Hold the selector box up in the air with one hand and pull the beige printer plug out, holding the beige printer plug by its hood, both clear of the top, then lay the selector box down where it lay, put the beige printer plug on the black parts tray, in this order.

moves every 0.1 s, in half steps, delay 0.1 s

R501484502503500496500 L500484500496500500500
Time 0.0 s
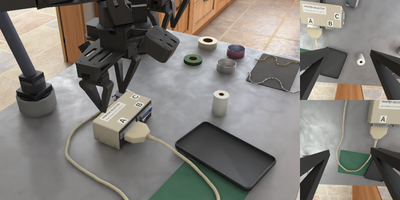C535 R483588372499600499542501591066 L511579431500600502542499591066

R498480501507498497500 L498484501493504499500
R493472503516494497500 L495484504490512498500
R489468505525490497500 L492492506487524495500
R485462510537486498500 L487498510482534495500
R484460512545484496500 L484504508480542494500
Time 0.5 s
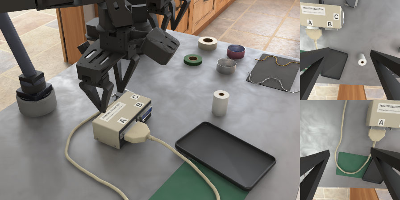C535 R482588373497600506538495592066 L511581431500600500549500587066

R481464516549484496500 L483512506480546496500
R481466516551486496500 L484516503480546496500
R482468518551486496500 L482516504480546496500
R480468518553488495500 L481514502480544496500
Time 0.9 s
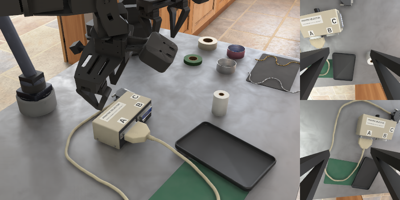C535 R480586375494595530529473592066 L508587432500600493570505571066

R480466518554490492500 L479512503480544496500
R480466518553494490500 L481514502480546496500
R480466518553496490500 L481514502480546496500
R480470518552500489500 L481514502480546496500
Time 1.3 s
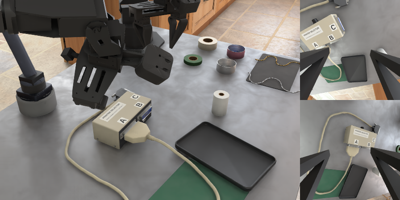C535 R477585378492584554523448583066 L506593432499599486586508550066

R478472519554502488500 L482516504480544496500
R481474520553506486500 L482516504480544496500
R481476520553510486500 L484518503480544496500
R481480520550514485500 L487516502480544496500
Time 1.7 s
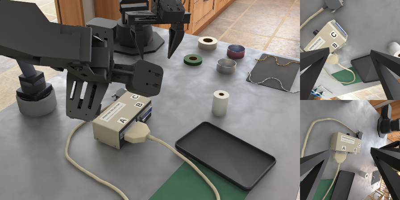C535 R474584381496566575519427565066 L503599433496598480597509525066

R480482518550518485500 L490516502480544496500
R479486517548522484500 L492516502480542496500
R479492517545526483500 L490516502480542496500
R479500517542532482500 L489518501482542495500
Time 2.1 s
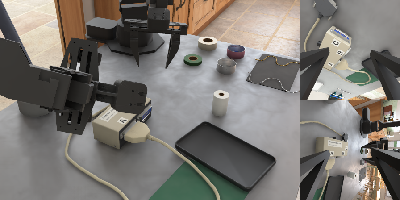C535 R470585384506544589518411543066 L501605434491596475600508497066

R477506517538536482500 L487522502483544497500
R473514522533538480500 L487526502483544497500
R470524525524542480500 L486532502486542498500
R471530523515540480500 L487530502488536499500
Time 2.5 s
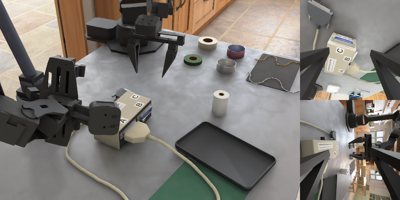C535 R467589387527525593514403522066 L499611434486595471595505470066

R475528516506536484500 L487528502491530500500
R484518508502526490500 L492518502493520499500
hold
L499502498
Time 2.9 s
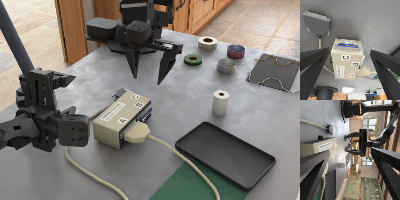C535 R462595390544521587509402518066 L497616435482594470589503454066

hold
L501498497498500501500
R500490500503502496500 L498504496499500503500
R502496499505502497500 L494514496500502504500
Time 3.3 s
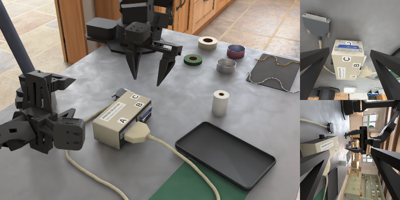C535 R463596390546520587511402518066 L497616435481593470588502453066

R504504500509502496500 L491532491
R510518502511502495500 L490552483
R516524501511502495500 L488564479500500500500
R522526500513504494500 L485564478
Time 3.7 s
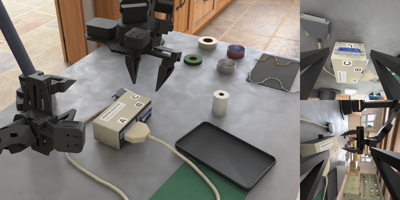C535 R463598390547517587508401514066 L496622434480593471588504453066

R527522501514504493500 L485548478
R529520501514504493500 L489530472496500500500
R529518501514504491500 L491514471
R530518503514504491500 L493500470493500499500
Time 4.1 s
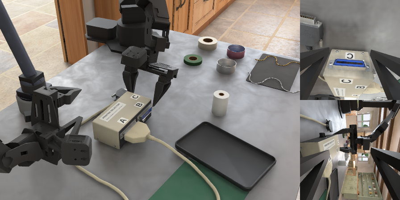C535 R466603390548511587507401508066 L494631432480594472588505452066

R526518503514502491500 L494492474
R522514500512502492500
R519506498 L500488482
L501488484
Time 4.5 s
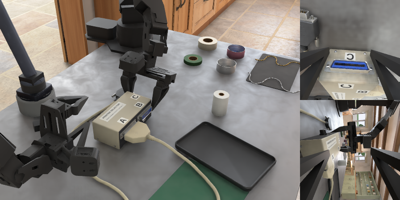C535 R469608390549505587504400503066 L493632430480593471588504452066

R511492499
L501486484496500500460
L499486485496500500460
L499486485496500500460
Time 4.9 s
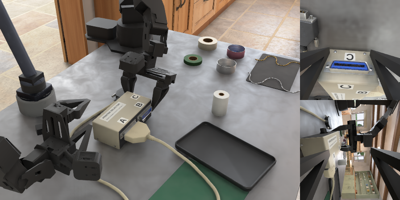C535 R470608390549504587504400502066 L493632430480594471588504452056

L498486486496498500460
L499486485496498500460
L499486485496498500490
L499486485496498500490
L499486485496498500490
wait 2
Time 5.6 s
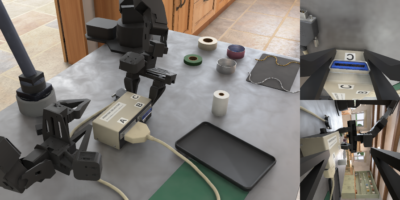C535 R470608390549504587504400502066 L493632430480594471587504452045

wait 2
L498458486493498503500
L498430486490498507500
L499406485484500508500
L503386479478502506500
L508376474473500504500
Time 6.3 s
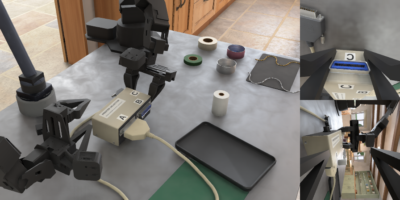C535 R470608390549504587504400502066 L492627430476593471587508452045

L507380477475500503500
L506390480477500502500
L504404480479500501500
L502422481
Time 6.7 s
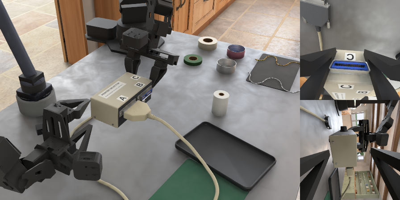C535 R470608390549504587504400502066 L493616430474590466587508452045

hold
L502446481
hold
R508488503
R509482509503502496500
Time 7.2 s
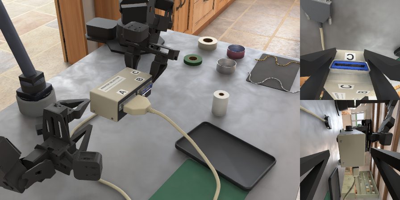C535 R470608390549504587504400502066 L493615430473590466587507452045

R513476518
R516474528502500499500
R520470537500500500500
R522476542500500500500
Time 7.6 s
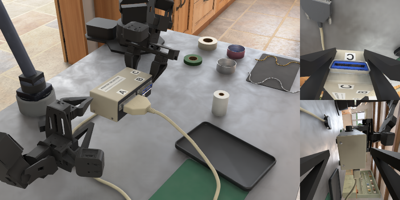C535 R471608393549506587507400503066 L493615430473590466587507452045

R526482545499500498500
R529486548
R531490547
R527494543
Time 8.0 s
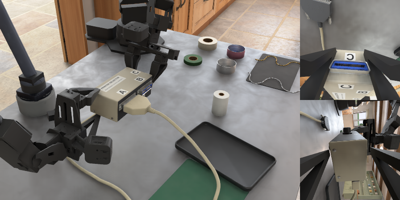C535 R474607399549507587507400504066 L493615430473590465587507452045

R521492534
R516492524
R510490513503502496460
R508488507503502496460
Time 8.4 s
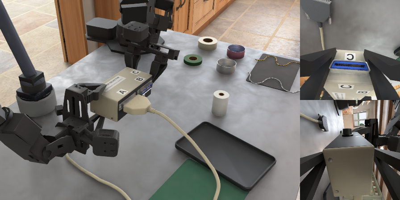C535 R477608404549507587507400504066 L493615430473590465587507452045

R507488506503500496460
hold
hold
R505488502503500496460
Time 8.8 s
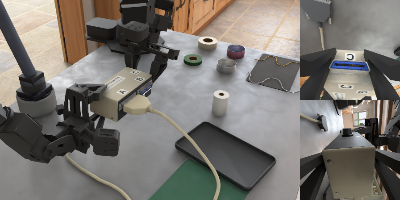C535 R477608404549507587507400504056 L493614430473590465587507452045

R505488502503500496490
R505488502503500496490
R505488502503500496490
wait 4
L503454483486500498521
hold
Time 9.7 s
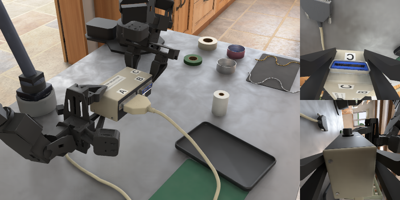C535 R477608404549507587508400503055 L493614429473590465587507451050

L501456484
R504484505502500495500
hold
hold
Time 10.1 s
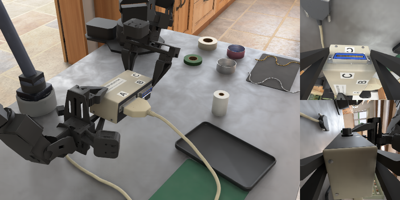C535 R477609404550508586509400503055 L493613429473589464587506451066

R504476505503500492500 L501462493493500499500
R507470506504500489500 L504456505496500502500
R508466507506500488500 L510436513500498504500
R511464504 L517408512499492503500
R511464504507502488500 L521384503498482501500
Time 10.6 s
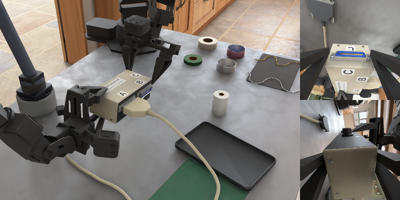C535 R477609404549508587509400503055 L494609432471590467587510452066

R511462504507504488500 L517370490497472499500
R510464502507506488500 L514382478499466498500
R504468505507506488500 L510408471504464498500
R500472504505506487500 L506436466504464498500
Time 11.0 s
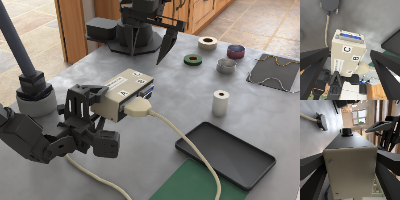C535 R478608404552506585509400501055 L497595430477591466595513470066

R497474504503506488500 L502458462504464498500
R498476505503506488500 L500478458505464497500
R500474504503506488500 L499484456505464497500
R503474505505506487500 L498484454505464497500
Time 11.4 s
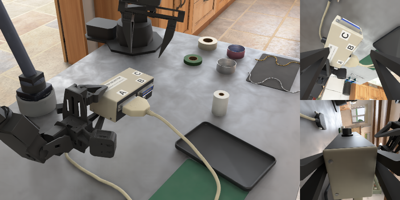C535 R477608405554505584507400501055 L497591425484593466599514490066

R504474503505506487500 L497484453504462498500
R504474503505506487500 L497484453503462496500
R504478503503508488500 L496484453503464496500
R503480505 L495482456504464498500
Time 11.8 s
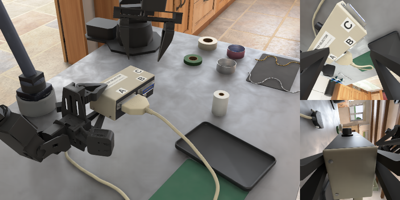C535 R477607405558502582504400500055 L496591418493594468598513516066

R503482505501506488500 L495482458504464498500
R503482505501506488500 L495482458504462498500
R504482505503508488500 L495482458504462498500
R504480505503508488500 L492484460504464498500
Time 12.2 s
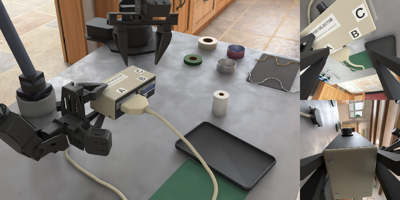C535 R478607405560502580503400500055 L496591413499596470593512535066

R504480505503506488500 L492484460502464499500
R506480504503506488500 L492484460502464499500
R507480506503506488500 L491486462502462499500
R507478506503506488500 L489488463504462498500
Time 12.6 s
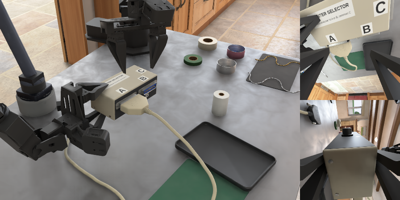C535 R478607405563500577501400500055 L494591406506597475581510558066

R508476507503506488500 L483494464504462498500
R508474507502506486500 L479496466502466499500
R511472508503506488500 L479496470501472497500
R509472509505504487500 L483492479499482498500
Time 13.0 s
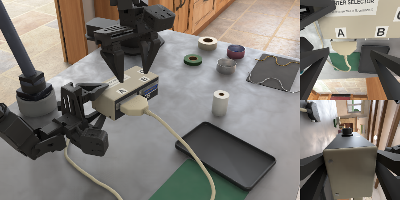C535 R478608406566500575500400500055 L491593401511598481567507574066

L491488486
hold
hold
L500484496
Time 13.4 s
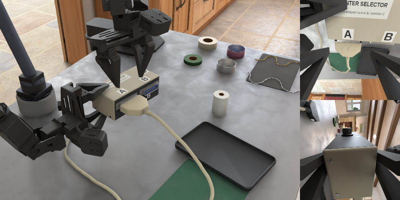C535 R479608406566499575499400499055 L490593400512598482564506576066

L500484496496498500500
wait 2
L511490490496500497500
L521498483497500495500
L537506471496500491500
L548512462494500487500
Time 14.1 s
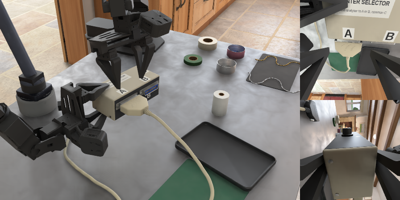C535 R479608406566499575499400499055 L491595399513598482564505576066

L551516454492498488500
L544520453490498489500
L530526466
L519528480493500494500
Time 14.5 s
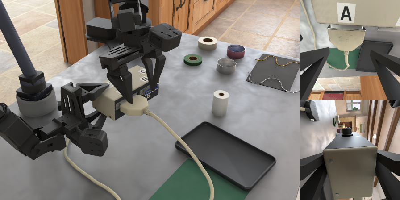C535 R479608406566499575499400499055 L498601393519597482564502577066

L509522491
L505520496
hold
hold
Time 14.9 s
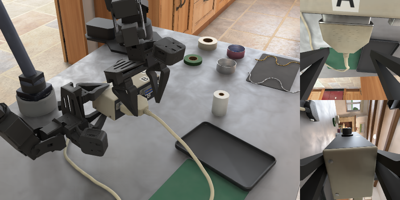C535 R479608406566499575499400499055 L499606391520596480564503577066

hold
hold
L494492501499498503500
L486494504501498506500
L477494509502498510500
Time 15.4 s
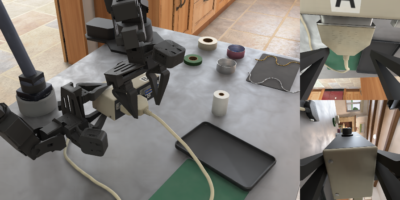C535 R479608406566499575499400499055 L499607392519596481564503577066

L471494509505500511500
L468492513506500513500
L467488514508500512500
L468480511505502511500
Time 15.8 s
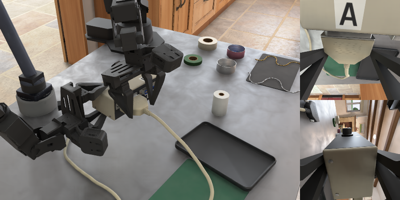C535 R478608407566499575499400499055 L496608394513598486563503578066

L470476507502502510500
L477476502
L488476499497502504460
L496478497496500502460
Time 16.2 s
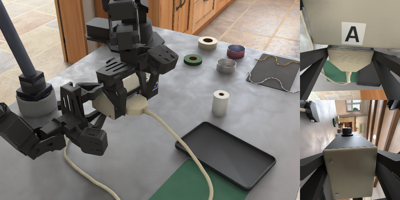C535 R478608406566499575499400499055 L492608396509599489563503577066

L498478496496500500460
L497478495494500501490
L497478495494500501490
L497478495494500501490
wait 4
R483454526511494495500 L531482496494494496500
R458438547515486499500 L565482498493490494500
R431428568520478504500 L601476498491484491500
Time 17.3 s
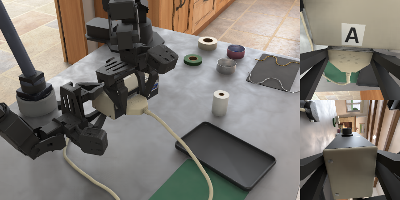C535 R478608406566499575499400499055 L492607396509599489563502577059

R406424587520468504500 L630466498489478490500
R402428591 L637464499488476488500
R402434591510466489500 L638464501
hold
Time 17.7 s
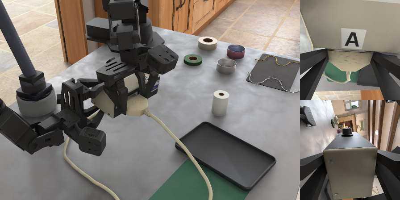C535 R478605406568500574509401491055 L492608396509599489564503577059

hold
R403456595498462472500 L636468502
R404470597488460461500 L636470502490476489500
R406482596481458451500 L635476504
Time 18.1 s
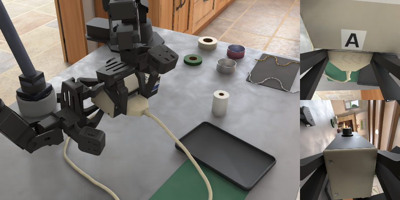C535 R478605406568499574507400493055 L492607395510599488564503577059

R407492593477458447500 L633484505
R409486592484460457500 L633486505493476490500
R411476591490462465500 L633480505
hold
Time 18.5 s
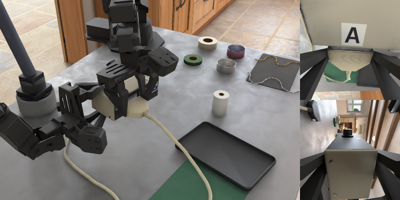C535 R478608406566499576494400503056 L492609396510599489563503578059

hold
R414448590504464485500 L634468503490478489500
R417432591514466496500 L633462501
R415420591523468507500 L632458499
R413414592530470512500 L632458499489478490500
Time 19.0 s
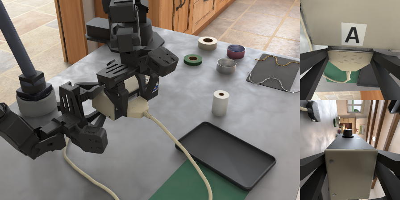C535 R478607407565499576499400499056 L493608396510599489563502577059

R411424593525470506500 L628462499
hold
R411438591
R411438591508466485500
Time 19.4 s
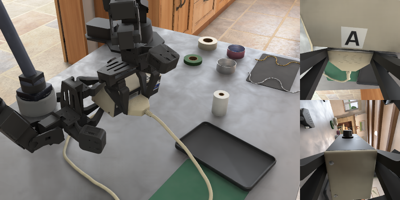C535 R478605407567499574508401491055 L493607395510599489564502577059

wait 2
R411460591498464472500 L626470500
R411478591489462463500 L624474501
R410488589479462452500 L623480502491478491500
R411494587475462448500 L623486503
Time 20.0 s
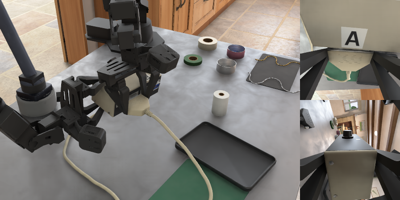C535 R478605407566498575504400494055 L493607395510599488564502577059

R411488587482462458500 L622488504
hold
hold
hold
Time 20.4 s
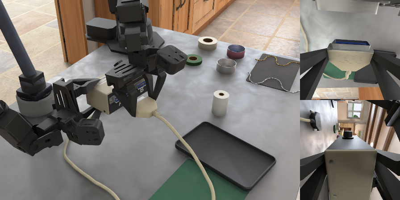C535 R470608414556498583488401505055 L501609395513598488560502580059

L496478497496500500500
hold
L491478495
hold
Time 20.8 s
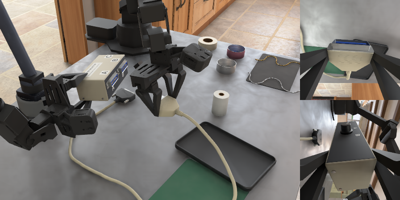C535 R466608418552498585486401506055 L508609396514598488556501583059

R507474506
R516462501505504496500
R527446496504510500500 L502482495496500500500
R543432488498516505500 L501478493496502500500
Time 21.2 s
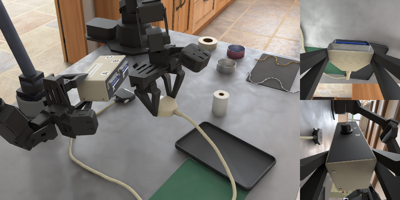C535 R467609417553501585489401508055 L508609396514598489556501583059

R557416484494520510500 L499474489
R561416480486522513500 L500468487
R560424478481522516500 L501466484
R559436479478520515500 L503464483
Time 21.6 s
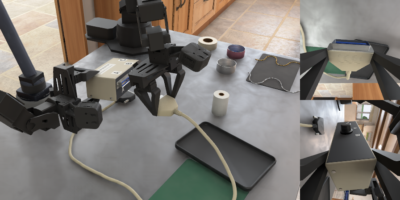C535 R474604414561516578502402519055 L508607395514598489556501583059

R557448480480518514500 L505466482
R544486481485516511500 L506466484
R525530484493510508500 L505468487
R512546492499506503500 L506470490
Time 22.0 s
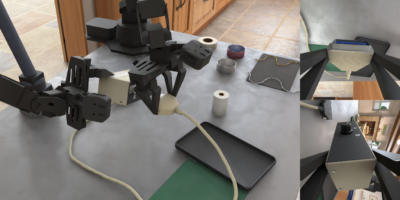C535 R480606410565533569515406531055 L508605393514598489557501582059

R506550499
R505534502
R506514504504500494511
R507500506
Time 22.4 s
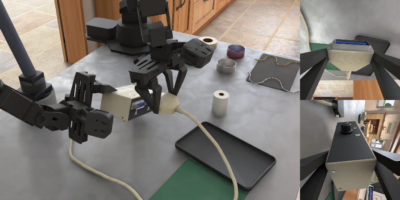C535 R481616409565535568518407532056 L509604393514598489557501582059

hold
hold
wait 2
R498486496503502501500
R494490487502502508500
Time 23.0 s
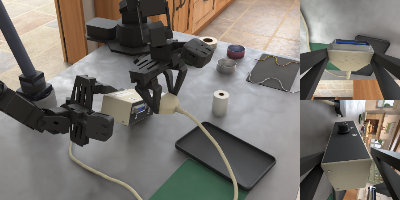C535 R481617409565534568517407531066 L509604393514598489557501582059

R486500476501504517500
R484502470503504521500
R483506468502504514500
R482514471503502507500
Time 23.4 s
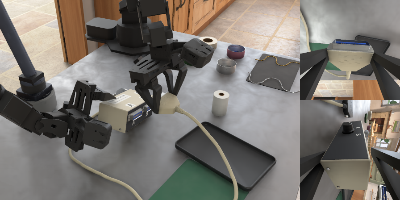C535 R478621405562542566529409532066 L509604393514598489557501582059

R482514475
R483510479
R483512479
R483508477
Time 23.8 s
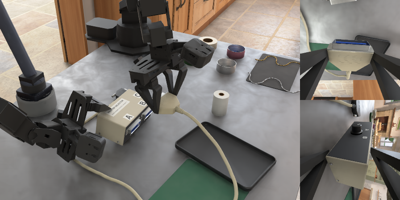C535 R475625401561544566531410531066 L509604393514598489557501582059

R483494477502500495500
R482480475504498494500
R483472479
R487466482
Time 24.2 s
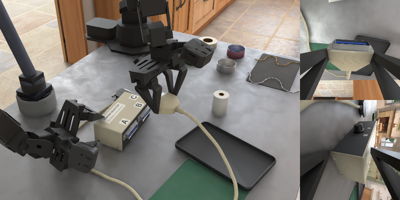C535 R471627397561544566531410532066 L509604393514598489557501582059

hold
hold
R500478500
hold
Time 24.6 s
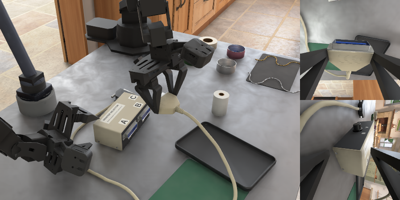C535 R469626395561544567530410531066 L509604393514598489557501582059

R503476501 L505480496496502500500
R501468497502502495500 L518482500495504498500
R498456492 L536484505493508499500
R490440489 L559492507493512499500
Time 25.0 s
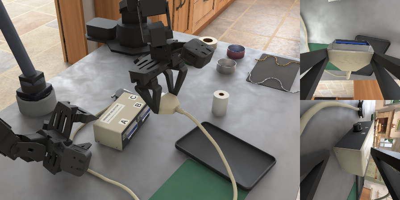C535 R469625395561543566530410531066 L509605393514598489558501581059

R485424487 L581490508490514498500
R482412484503500496500 L595494508490516498500
R482406482 L598510506490518498500
R482400475 L588520503492516497500
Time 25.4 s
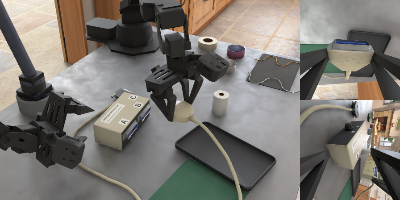C535 R467616393561543566530410531066 L521612394513599489566500575059

R484398470 L575528500492514497500
R485406474 L559538498495512498500
R491420480499500494500 L547548497496512500500
R496444491 L538542500496510500500
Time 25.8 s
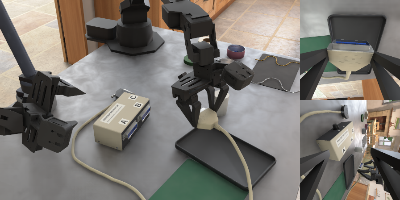C535 R464602389561543566532410530066 L532619395512598486573501569059

R501458497500500491500 L529532500
R505470502 L520516499
hold
L505494497497500499500
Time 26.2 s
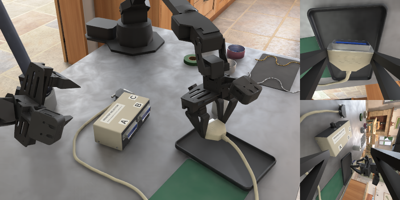C535 R463599388562544565531410531066 L536625395512598485575501566059

hold
L504492498
L503502501
L500514504500500500500
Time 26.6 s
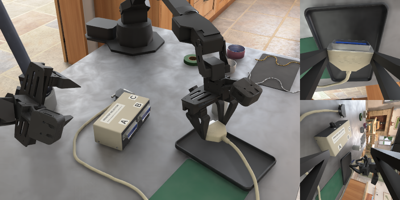C535 R463599388562544565531410531066 L536626395512598485575501566059

L501520502
L502522499497500499500
L505526496496500497500
L506526495
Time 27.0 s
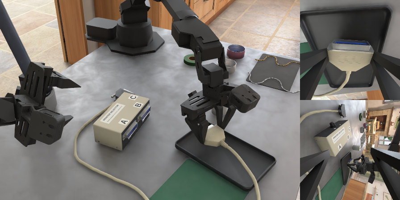C535 R463599388562544565531410531066 L536631396511598485576501565059

L506522495
L507516497496498497500
hold
L506508499497496499510
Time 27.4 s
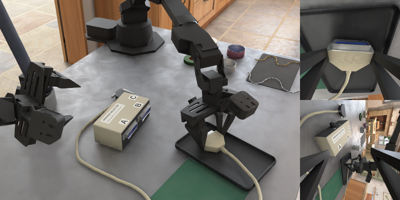C535 R463599388562544565531410531066 L536634395512598484576501565059

hold
hold
L500508500500498500500
hold
hold
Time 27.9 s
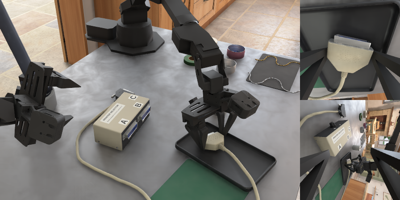C535 R463599388562544565531410531066 L537634395512598484576501565065

L502466495495498498500
L501428493489498496500
L500404496
L496386500489500496500
L494382510492502497500
L488386521
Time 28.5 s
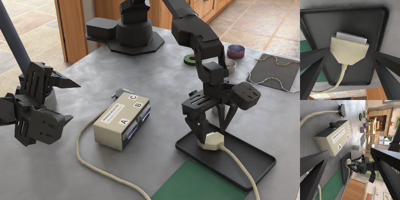C535 R463599388562544565531410531066 L537626396513598483575501566066

L482382542495502498500
L474376557
L470368567
L469372570
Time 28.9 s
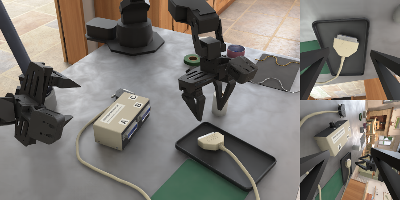C535 R463599388562544565531410531066 L534614405512598484575501566066

L472386562
L475406550
L481430531
L488448517
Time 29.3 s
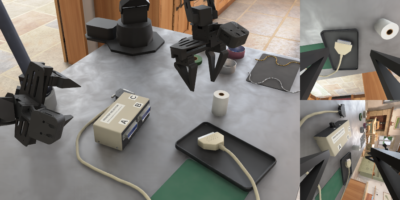C535 R463599388562544565530410531066 L530603413512598484575501566066

hold
hold
hold
hold
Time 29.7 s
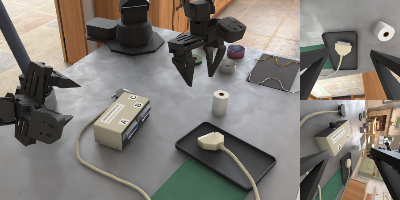C535 R463599388562544565530410531066 L530602414512598484576501566066

hold
hold
hold
hold
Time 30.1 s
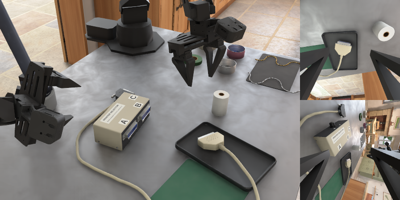C535 R463599388562544565530410531066 L530602414512598484576501566066

hold
hold
hold
hold
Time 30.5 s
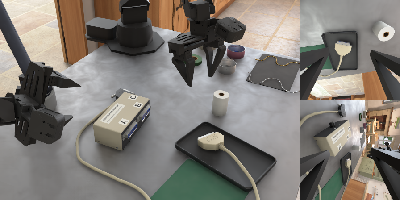C535 R463599388562544565530410531066 L530602414512598484576501566066

done
